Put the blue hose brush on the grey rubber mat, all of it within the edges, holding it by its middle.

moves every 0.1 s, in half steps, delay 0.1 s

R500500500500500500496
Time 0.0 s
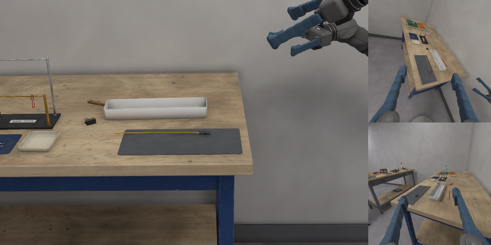C525 R575635671408507461461490592124e709670694 L553589544431550552546475585124e619607447

R492502502499500497500
R480508502500498493484
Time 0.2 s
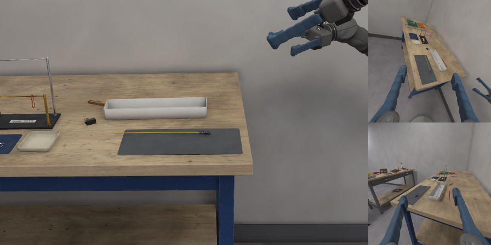C525 R574636671408508461461491592115e708670695 L553589544431550552546475585124e619607447

R452516501500496488500
R423526500500494481486
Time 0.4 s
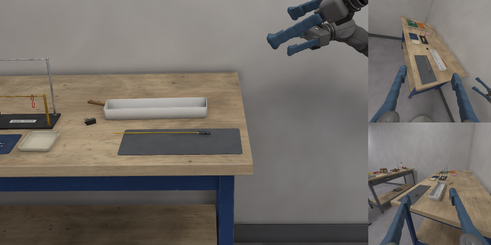C525 R572636671409510461460492591108e705670697 L553589544430550552546475585124e619607447

R394532497500494477500
R380536493502494473486
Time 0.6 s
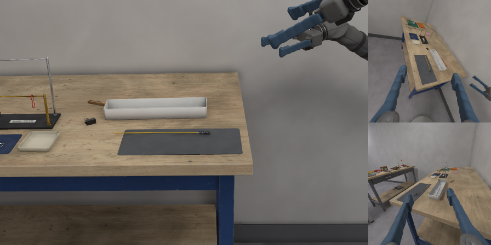C525 R563639671410515459457495590094e695670702 L553589544430550552546476585124e619607447

R375538487502498473500
R372540483504500474486
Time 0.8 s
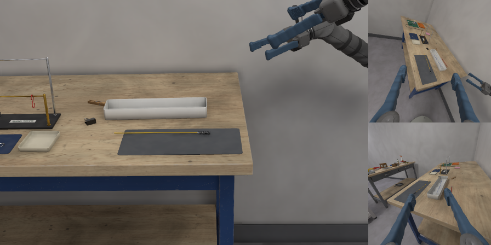C525 R552642669412523457456498590081e682668707 L553589544430550551546476586124e619606447

R371540478506504475500e354490502
R370540475505506477486e356488487
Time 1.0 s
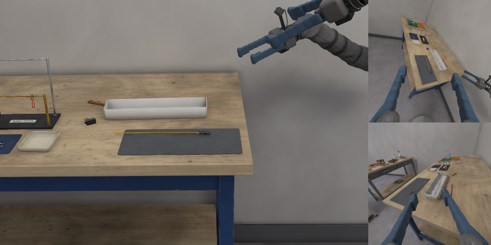C525 R541646668414529458456500590067e669667708 L553589544430550551546476586124e619606447

R371538473506508478500e358486475
R372538472506508478486e364482466
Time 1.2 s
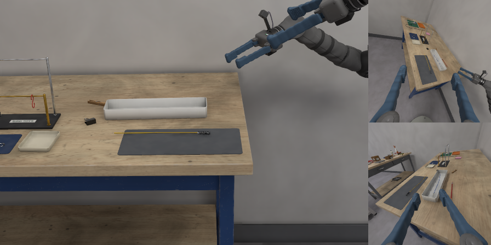C525 R530649665416536460458501591053e657666706 L553589544430550551546476586124e619606447

R373538470507510481500
R373540467507514481486
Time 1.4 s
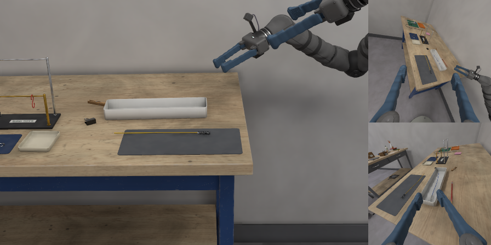C525 R519653663417542463460502592040e645665702 L553589544430550551546476586124e619606447

R375542464507518481500
R376544462508520479493e380458444
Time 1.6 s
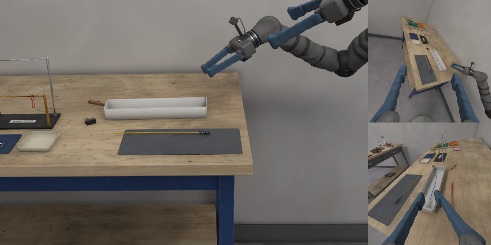C525 R508656660418547467464503593026e635662697 L553589544430550551546476586124e619606447

R376546462508524479500e382438456
R378546461509528477500e382410475
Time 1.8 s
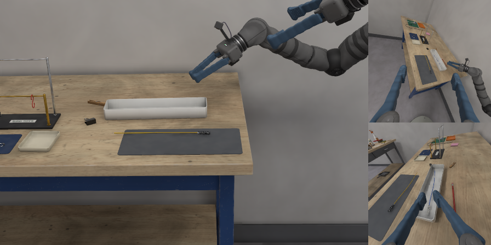C525 R497660657420553473470503595020e625658693 L553589544430550551546476586124e619606447

R394544466508530479500e392394486
R414540476508528484500e407394488
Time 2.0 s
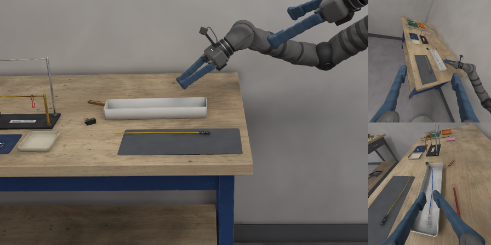C525 R487664653421559481478502598020e614649691 L553589544430550551546476586124e619606447

R440530487506524487500e431414486
R463520492505518491500e453442485
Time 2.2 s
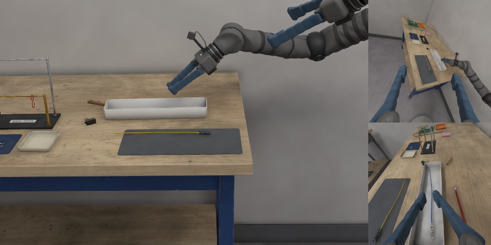C525 R481667652423562489486501599020e608641690 L553589544430550551546476586124e619606447

R481510496503512495500e474466489
R492506498
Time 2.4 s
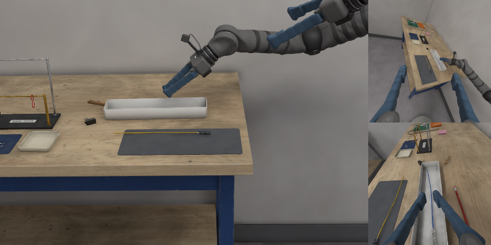C525 R479668652423564493491500600020e605637689 L553589544430550552546476585124e619607447

hold
hold
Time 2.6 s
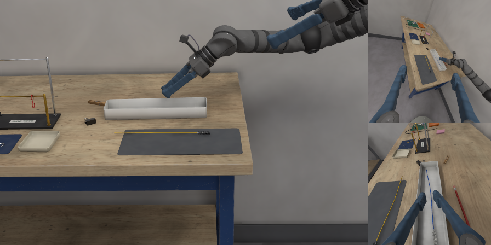C525 R478669651424564494492500600020e604636689 L553589544431550552546475585124e619607447

hold
R498502499
R488516497499500497500e489490491
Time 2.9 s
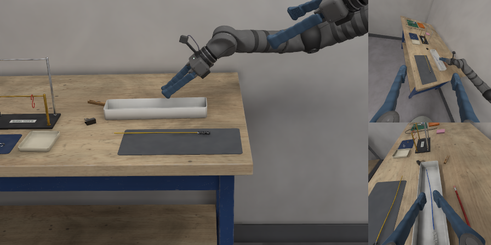C525 R478669651424564494491500600020e604636689 L553589544431550552546475585124e619607447

R477532495500502496500e481482481
R473550495500502496500e475476476
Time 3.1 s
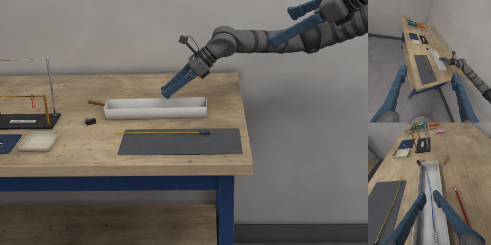C525 R477670651424565494491500600020e603635687 L553589544430550552546475585124e619607447

R476562497500502496500e478478475
R482560499e483484478
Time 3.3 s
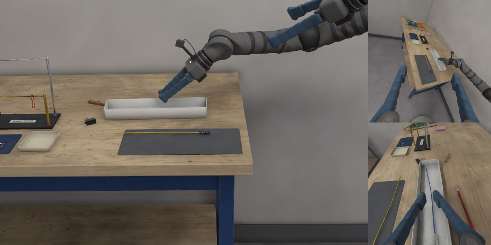C525 R475675650425566494492500600020e601633685 L553589544430550552546475585124e619607447

R488552500e487488483
R491538499e491492488
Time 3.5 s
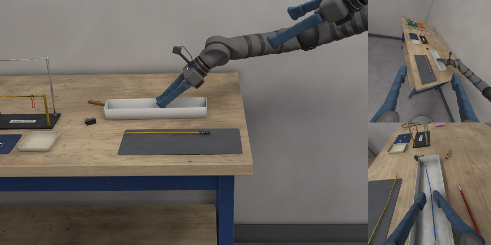C525 R473680650426567495493500600020e600632683 L553589544430550552546475585124e619607447

R496524500e494494491
R497514501
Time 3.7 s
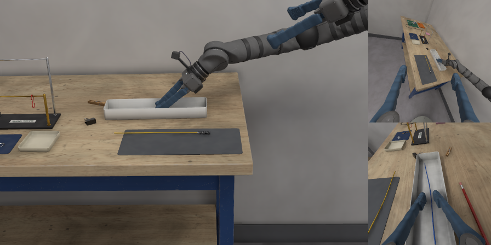C525 R472683650426567495493500600020e599631683 L553589544430550552546475585124e619607447

hold
hold
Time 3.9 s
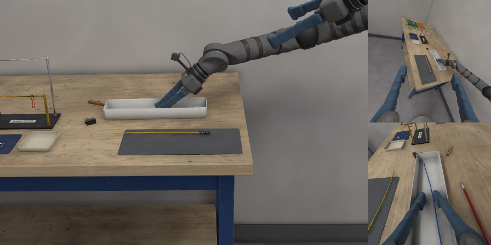C525 R472683650425566494492500600020e599631683 L554589544430550552546475585124e619607447

hold
hold
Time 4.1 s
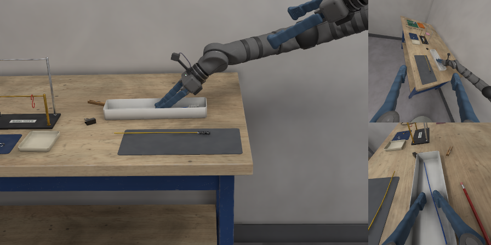C525 R472683650425566494492500600020e599631683 L554589544430550552546475585124e619607447

R501500503
R501492503501502498500
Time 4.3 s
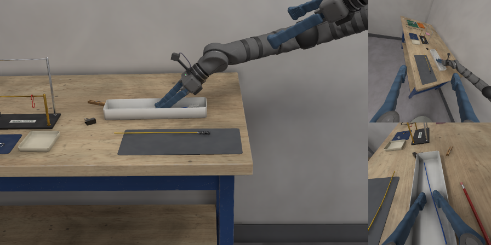C525 R472683650425566494492500600020e599631683 L554589544430550552546475585124e619607447

R499482506
R498476508500504500500
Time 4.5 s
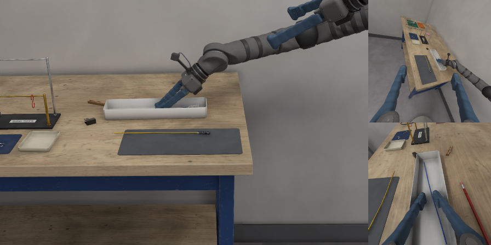C525 R472683651426567495493500600020e599630683 L553589544431550552546475585124e619607447

R498492508
R500514504500504500500
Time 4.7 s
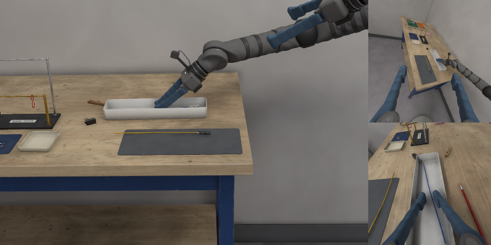C525 R472681651426567496494500600020e598629683 L553589544431550552546475585124e619607447

R499524502
R500520500
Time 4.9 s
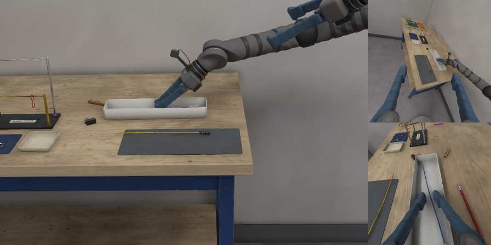C525 R472682652426567496495500600020e599630683 L553589544431550552546475585124e619607447

R499510502
hold
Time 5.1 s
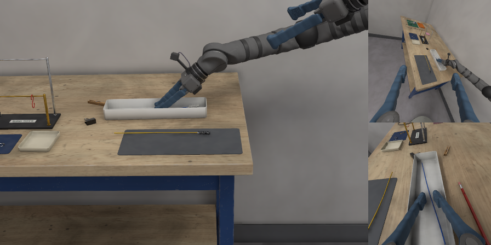C525 R472683652425566497495500600020e599631682 L553589544430550552546475585124e619607447

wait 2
R499508502501500498490
R499508502501500498490
R499508502500500500490
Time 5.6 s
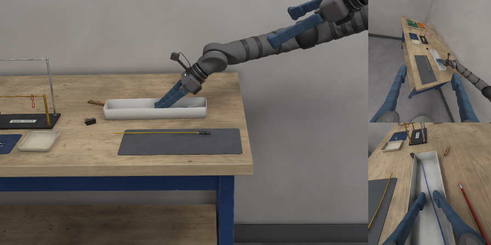C525 R472683652426567497495500600020e598631682 L554589544430550552546475585124e619607447

hold
R501508503500500500493
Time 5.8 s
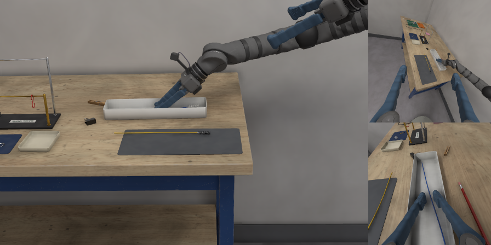C525 R472683651425567496495500600010e598631682 L553589544430550552546475585124e619607447

R501506503501500498495
R501506503501500498495
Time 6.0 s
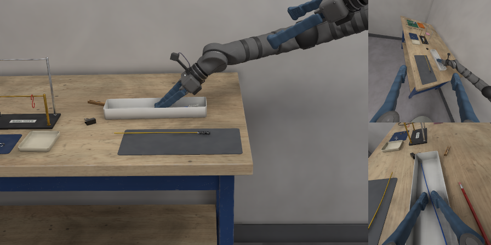C525 R472683651425566496495500600009e598631682 L553589544430550552546475585124e619607447

hold
R501500503
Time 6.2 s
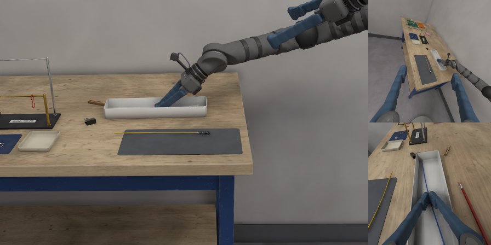C525 R472684651426567496495500600000e598631682 L553589544431550552546475585124e619607447

R501490503
R502468501500502496500
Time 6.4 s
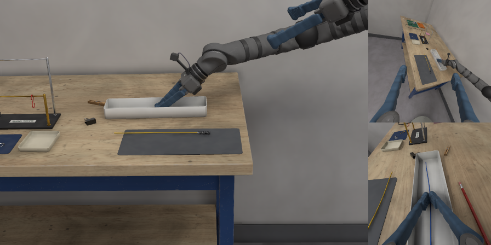C525 R472684651426567496495500600000e598630682 L553589544431550552546475585124e619607447

R500438500500500493500
R500414500499500490500
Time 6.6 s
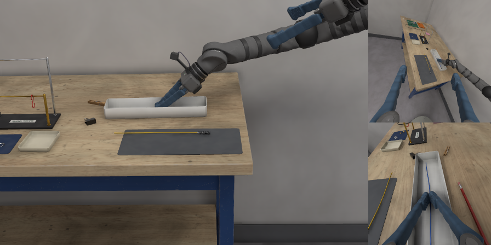C525 R472681652426568497496500600000e598628683 L553589544431550552546475585124e619607447

R502400501500500488500
R503402499501500487500
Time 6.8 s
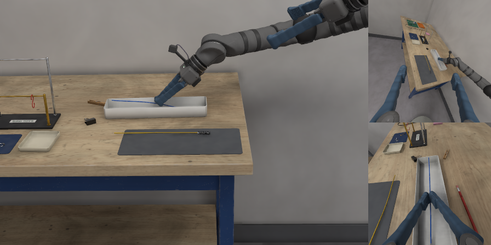C525 R472673652428570497495500600000e596623684 L553589544431550552546475585124e619607447

R501418498500500488500
R501444498501500491500
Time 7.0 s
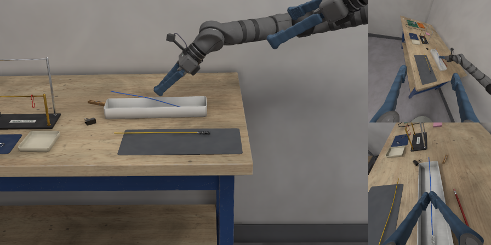C525 R472664652431572497496500600000e595617684 L553589544431550552546475585124e619607447

R500470500
hold
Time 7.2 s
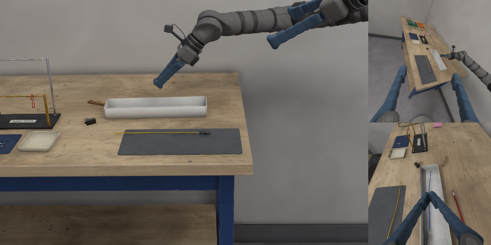C525 R472660652433574497496500600000e594614684 L553589544431550552546475585124e619607447

hold
R500500500
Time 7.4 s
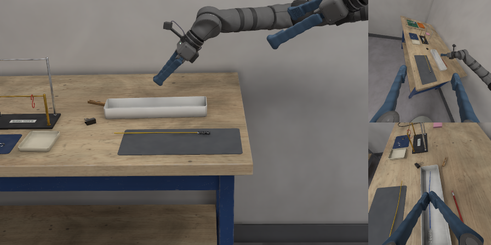C525 R472659652433574497496500600000e594614684 L553589544431550552546475585124e619607447

hold
hold
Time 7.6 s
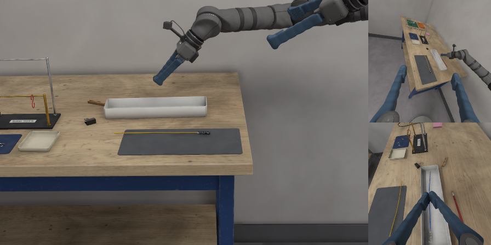C525 R472659652433574497496500600000e594614684 L553589544431550552546475585124e619607447

hold
hold
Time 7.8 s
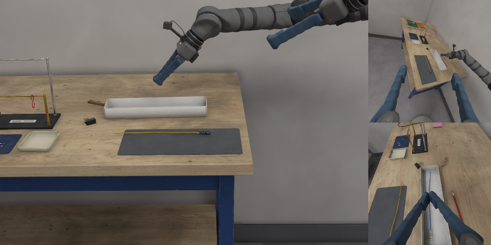C525 R472659652433574497496500600000e594614684 L553589544430550552546475585124e619607447

hold
hold
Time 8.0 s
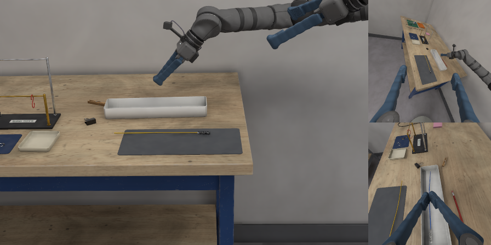C525 R472659652433574497496500600000e594614684 L553589544431550552546475585124e619607447

hold
hold
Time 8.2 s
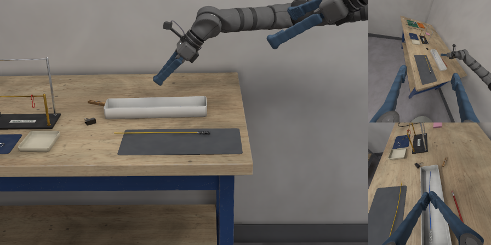C525 R472659652433574497496500600000e594614684 L553589544431550552546475585124e619607447

hold
hold
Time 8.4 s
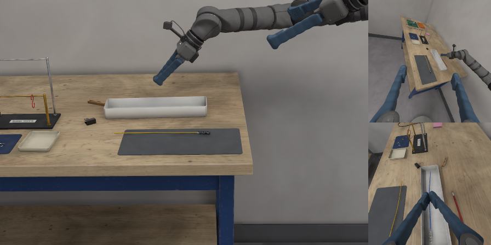C525 R472659652433574497496500600000e594614684 L553589544431550552546475585124e619607447

hold
hold
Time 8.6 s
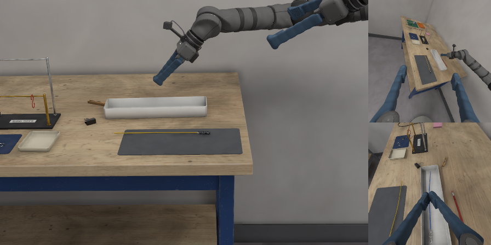C525 R472659652433574497496500600000e594614684 L553589544431550552546475585124e619607447

hold
hold
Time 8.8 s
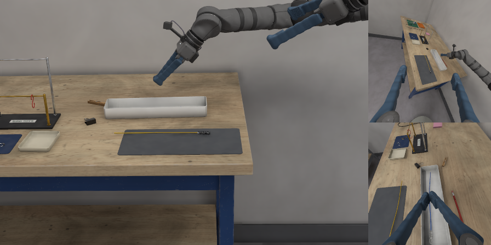C525 R472659652433574497496500600000e594614684 L553589544431550552546475585124e619607447

hold
hold
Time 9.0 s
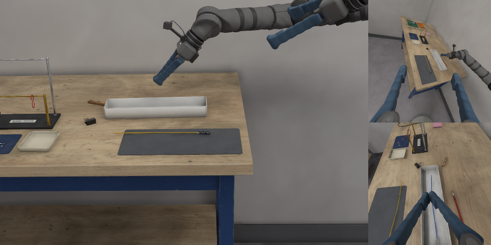C525 R472659652433574497496500600000e594614684 L553589544431550552546475585124e619607447

hold
hold
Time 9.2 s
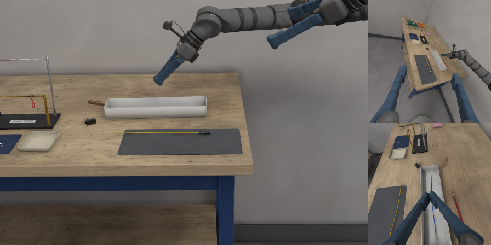C525 R472659652433574497496500600000e594614684 L553589544431550552546475585124e619607447

hold
hold
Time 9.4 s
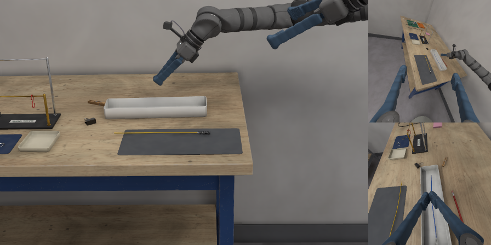C525 R472659652433574497496500600000e594614684 L553589544431550552546475585124e619607447

R509502501499500502520
R520508502500502504500
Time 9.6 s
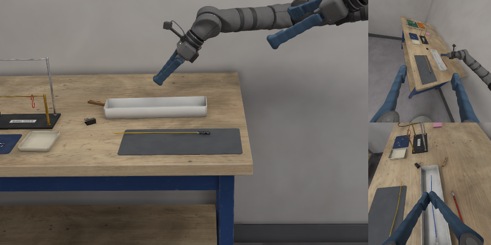C525 R472659652433574497496500600000e594614684 L553589544431550552546475585124e619607447

R532520505500502507500
R537534504499504509500e531526549
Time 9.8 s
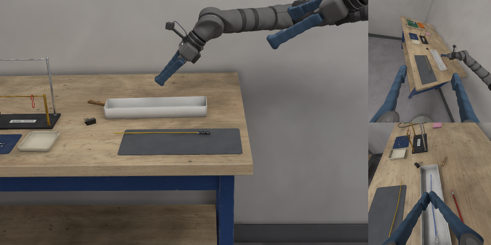C525 R475660652431573498496500600003e596616688 L553589544431550552546475585124e619607447

R533550504498504511500e529528541
R522560502498504511500e524532526
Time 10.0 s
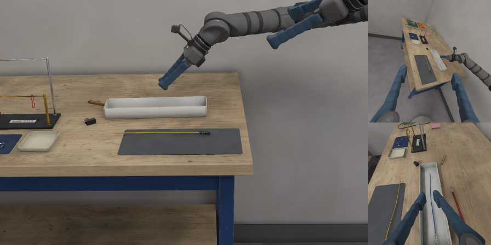C525 R478664653429571499498500600020e598618692 L553589544431550552546475585124e619607447

R509564501499502509500
R501562498500502507500
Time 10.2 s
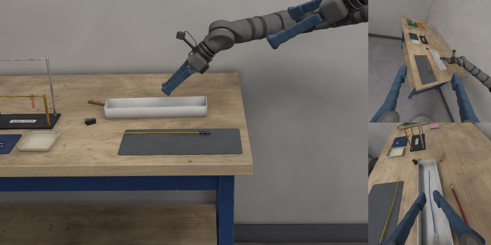C525 R479669653427569499499500600020e600622693 L553589544431550552546475585124e619607447

R497558501
R496552500
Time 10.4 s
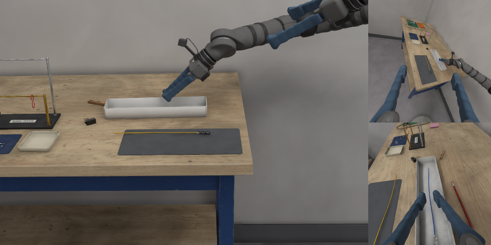C525 R479675653426567500499500600020e601625692 L553589544431550552546475585124e619607447

R496544500
R496536500
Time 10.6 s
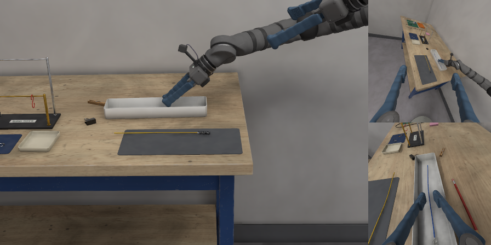C525 R479679653426567500499500600020e601627691 L553589544431550552546475585124e619607447

R497530501
R497524501
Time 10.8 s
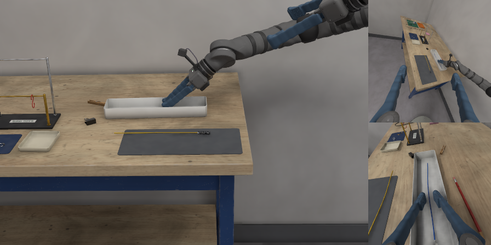C525 R478682653426567500499500600020e601628690 L553589544430550552546475585124e619607447

R497516501
R498512499
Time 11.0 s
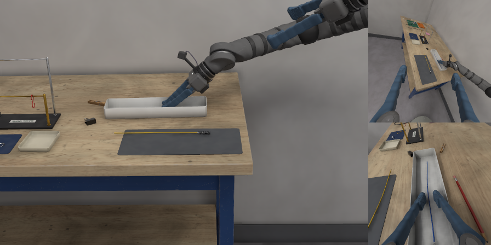C525 R478683653426567500499500600020e601629689 L553589544430550552546475585124e619607447

hold
hold
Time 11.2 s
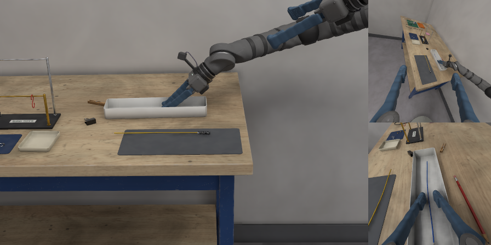C525 R478683653426567500499500600020e601629689 L554589544430550552546475585124e619607447

hold
hold
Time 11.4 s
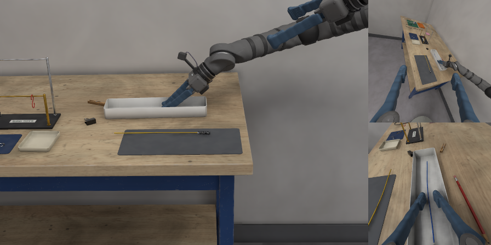C525 R478683653426567500499500600020e601629689 L553589544430550552546475585124e619607447

hold
R500506500500500500490
R500506500500500500490
R500506500500500500490
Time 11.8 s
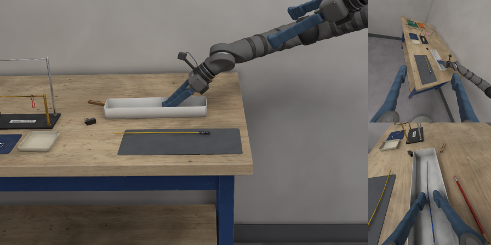C525 R478683653426567500499500600020e601629689 L553589544430550552546475585124e619607447

hold
R500506500500500500485
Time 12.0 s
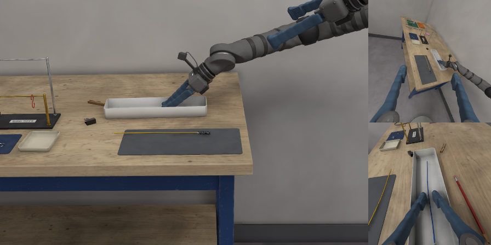C525 R478683653426567500499500600010e601629689 L553589544430550552546475585124e619607447

hold
hold
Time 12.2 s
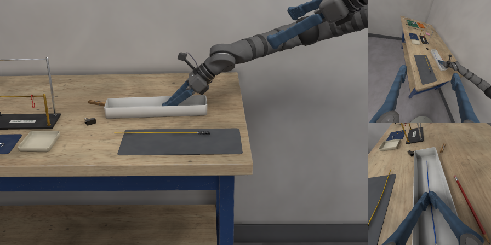C525 R478684653425567500499500600000e601630689 L553589544431550552546475585124e619607447

hold
R500500500
R502490501499500497500
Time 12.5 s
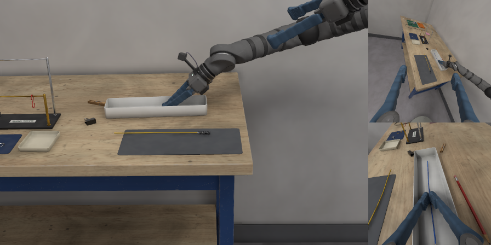C525 R478684653425567500499500600000e601630689 L553589544431550552546475585124e619607447

R502470501500500496500
R500442500500500493500
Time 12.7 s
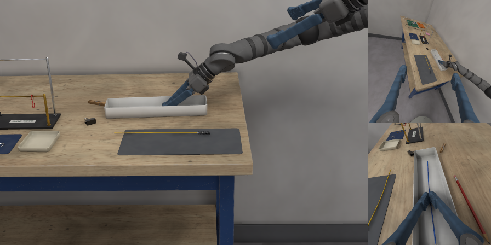C525 R478682653426567500499500600000e601628689 L553589544431550552546475585124e619607447

R500418500499500490500
R500400500500500488500
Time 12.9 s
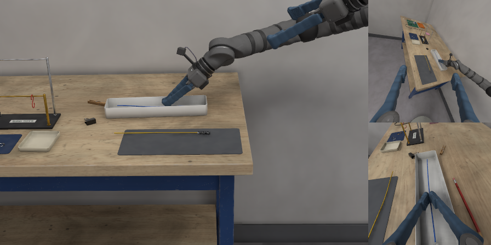C525 R478673653428570499499500600000e600624690 L553589544431550552546475585124e619607447

R502400501501500487500
R503414499500500488500
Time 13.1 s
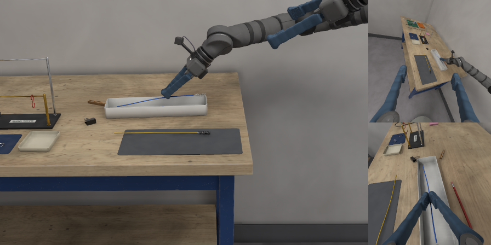C525 R478667653430572500499500600000e598618691 L553589544431550552546475585124e619607447

R501440498
R500468500499500495500
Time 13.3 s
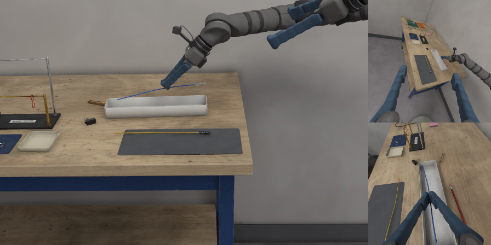C525 R478661653432574500499500600000e597614691 L553589544431550552546475585124e619607447

hold
hold
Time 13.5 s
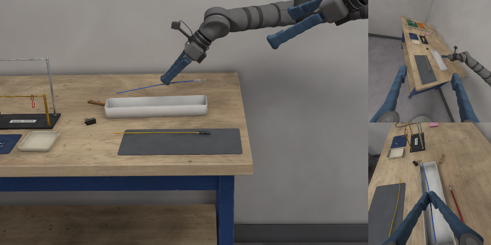C525 R478659653433574499499500600000e596613691 L553589544431550552546475585124e619607447

hold
hold
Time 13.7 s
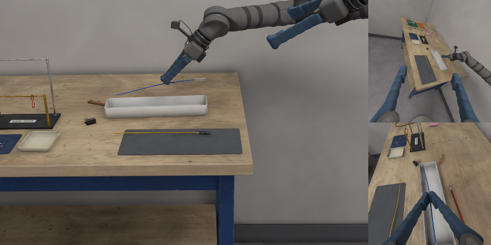C525 R478659653433574499499500600000e596613691 L553589544431550552546475585124e619607447

hold
hold
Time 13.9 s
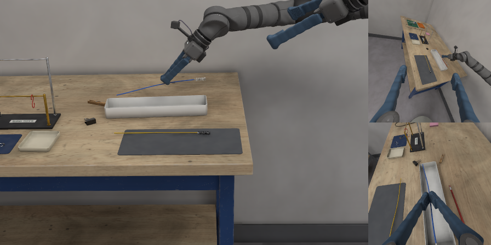C525 R478659653433574499499500600000e596613691 L553589544431550552546475585124e619607447

R505498489
R508498475
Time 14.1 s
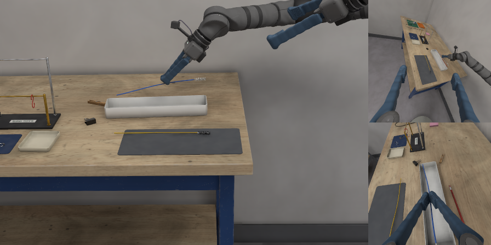C525 R478659652433574499499501600000e596613691 L553589544431550552546475585124e619607447

R515496448
R521494424e486476480
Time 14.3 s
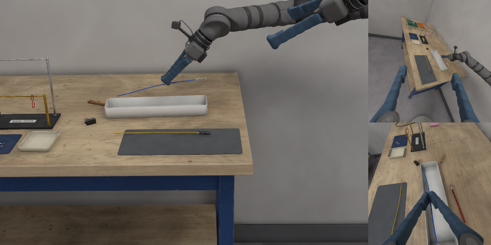C525 R479659649433574499499500600000e596613690 L553589544431550552546475585124e619607447

R526492399502502501500e481468470
R533492384e475458459
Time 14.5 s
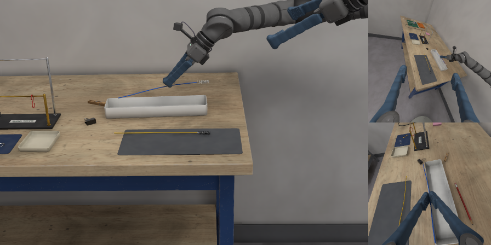C525 R481658641433574500500500600000e595610688 L553589544431550552546475585124e619607447

R536496375501502498500e473454448
R537498373499502497500e471450440
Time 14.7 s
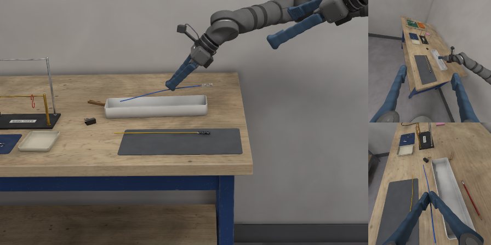C525 R485657630433574500500500600000e592606684 L553589544431550552546475585124e619607447

R537502373e472448431
R537508373500502500500e474460423
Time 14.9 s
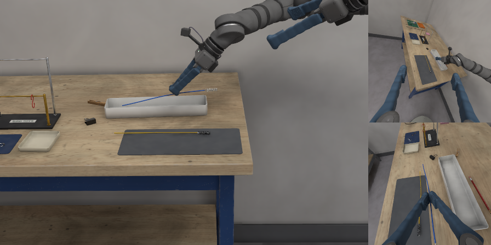C525 R488657619433574501501500600000e590602678 L553589544430550552546475585124e619607447

R536518375500502500500e476466416
R534532383500502500500e481482411
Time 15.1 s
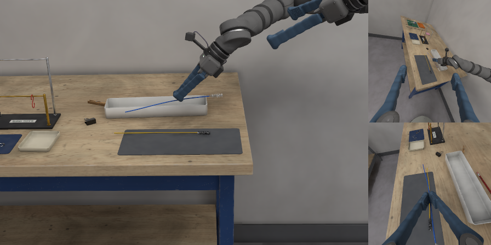C525 R491659608433574501502500600000e588599671 L553589544430550552546475585124e619607447

R525560408e485498421
R517582438e492522437
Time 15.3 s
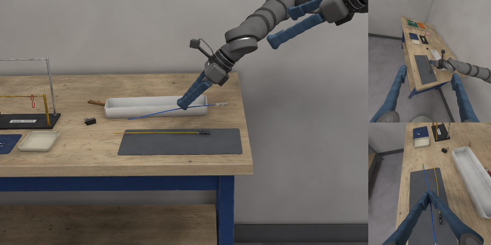C525 R494663599433574502503500600000e586598663 L553589544430550552546475585124e619607447

R509592466e496536456
R502588485e499534467
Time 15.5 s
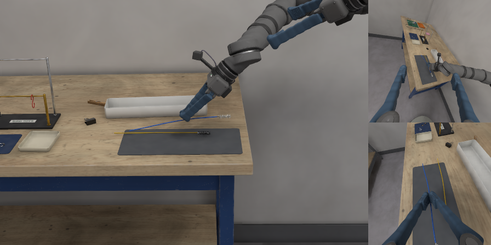C525 R495671595433574502503500600000e586601659 L553589544430550552546476585124e619607447

R499574495e500530477
R498558499
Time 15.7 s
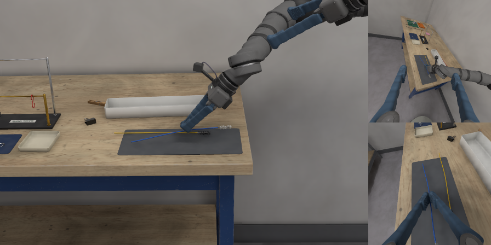C525 R494679595433574502503500600000e586603657 L553589544430550552546475585124e619607447

R500542500
R500528500
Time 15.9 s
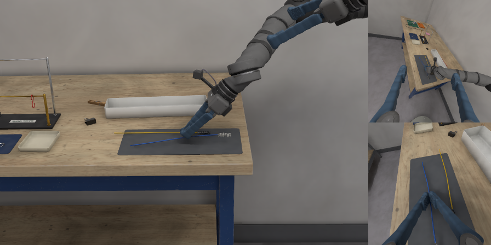C525 R495682594433574502502500600000e586606656 L553589544430550552546475585124e619607447

R499514502
hold
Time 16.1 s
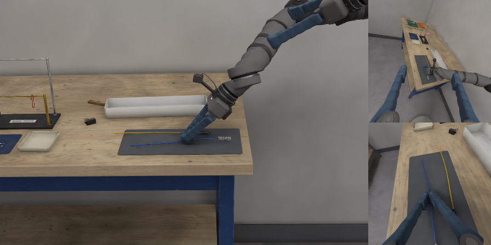C525 R494684595433574502502500600000e586607655 L553589544430550552546475585124e619607447

R500502500
hold
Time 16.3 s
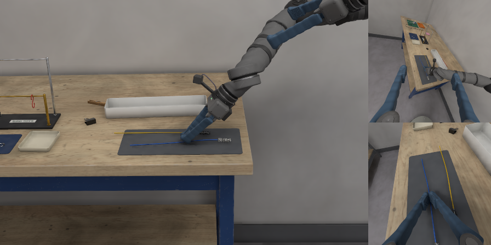C525 R494684595433574502502500600000e586607655 L553589544431550552546475585124e619607447

hold
hold
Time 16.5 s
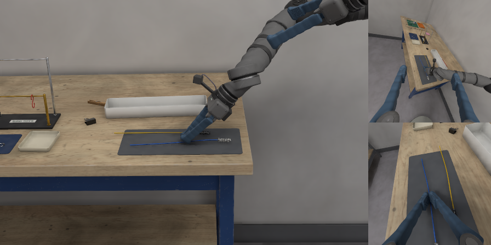C525 R494684595433574502502500600000e586607655 L553589544431550552546475585124e619607447

R500500500500502500516
hold
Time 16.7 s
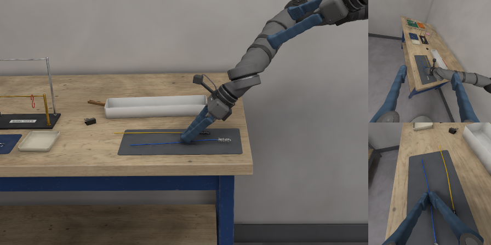C525 R494684595433574502503500600000e586607655 L553589544431550552546475585124e619607447

hold
hold
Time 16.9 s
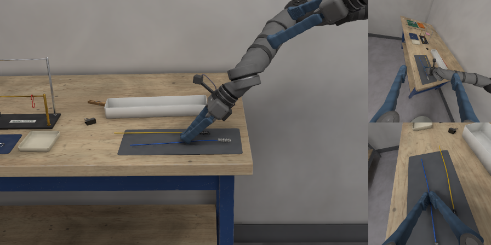C525 R494684595433574502503500600009e586607655 L553589544431550552546475585124e619607447

hold
hold
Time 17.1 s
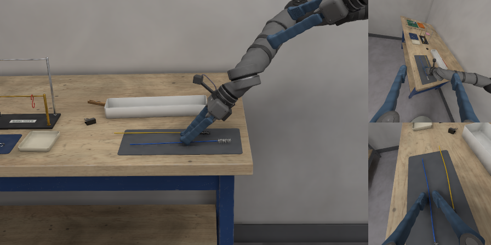C525 R494684595433574502503500600016e586607655 L553589544431550552546475585124e619607447

R500496500
R502478501
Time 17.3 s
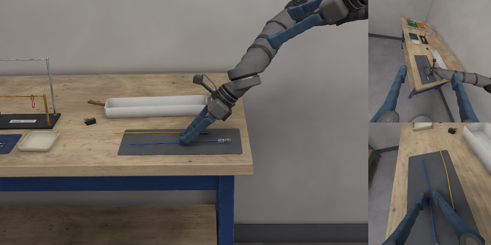C525 R494684595433574502503500600016e586607655 L553589544431550552546475585124e619607447

R506454501499500502533
R517422506501500503500
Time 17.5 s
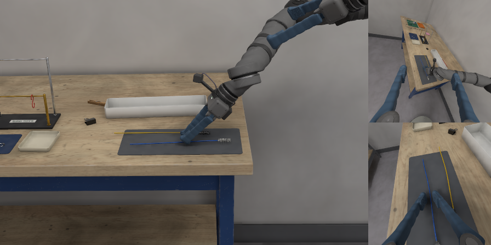C525 R495681595433574502503500600016e586605656 L553589544431550552546475585124e619607447

R532396510501500505540
R549386516501500505540
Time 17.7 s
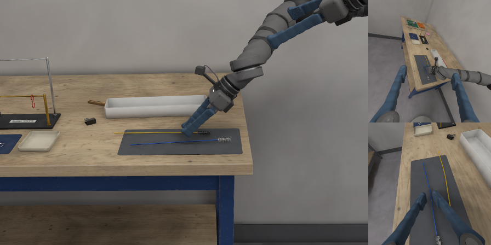C525 R497672595432573502503500600037e586599660 L553589544431550552546475585124e619607447

R560390520500500504540
R559410519500500504540
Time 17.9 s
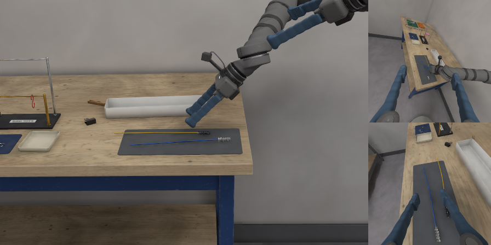C525 R502663597430572502503500600073e587591665 L553589544431550552546475585124e619607447

R550432514501500503527
R532462510
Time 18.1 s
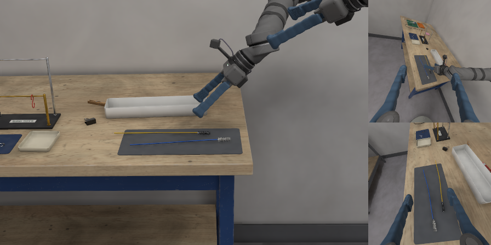C525 R507656598429570502503500600100e588586669 L553589544431550552546475585124e619607447

hold
R503496502
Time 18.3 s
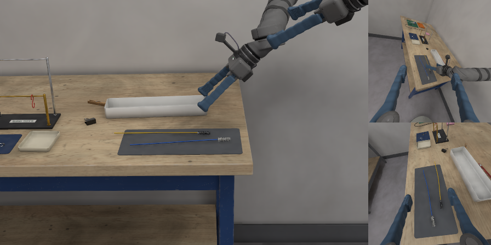C525 R508654599429570502503500600100e588584670 L553589544431550552546475585124e619607447

hold
hold
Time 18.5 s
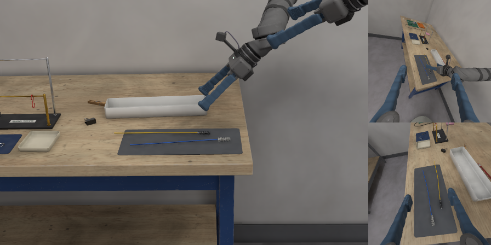C525 R509654599429571502503500600100e588584670 L553589544431550552546475585124e619607447

hold
hold
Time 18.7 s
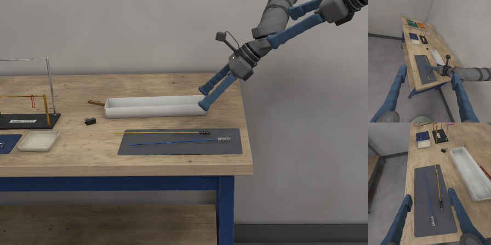C525 R508654599429571502503500600100e588584670 L553589544431550552546475585124e619607447

hold
hold
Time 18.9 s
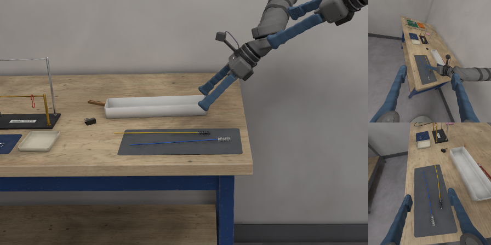C525 R508654599429571502503500600100e588584670 L553589544431550552546475585124e619607447

hold
hold
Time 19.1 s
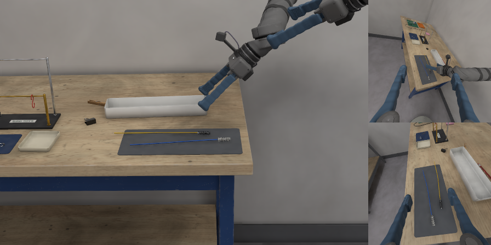C525 R508654599429571502503500600100e588584670 L553589544431550552546475585124e619607447

hold
hold
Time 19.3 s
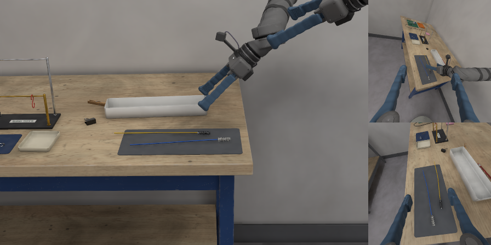C525 R508654599429571502503500600100e588584670 L553589544431550552546475585124e619607447

done
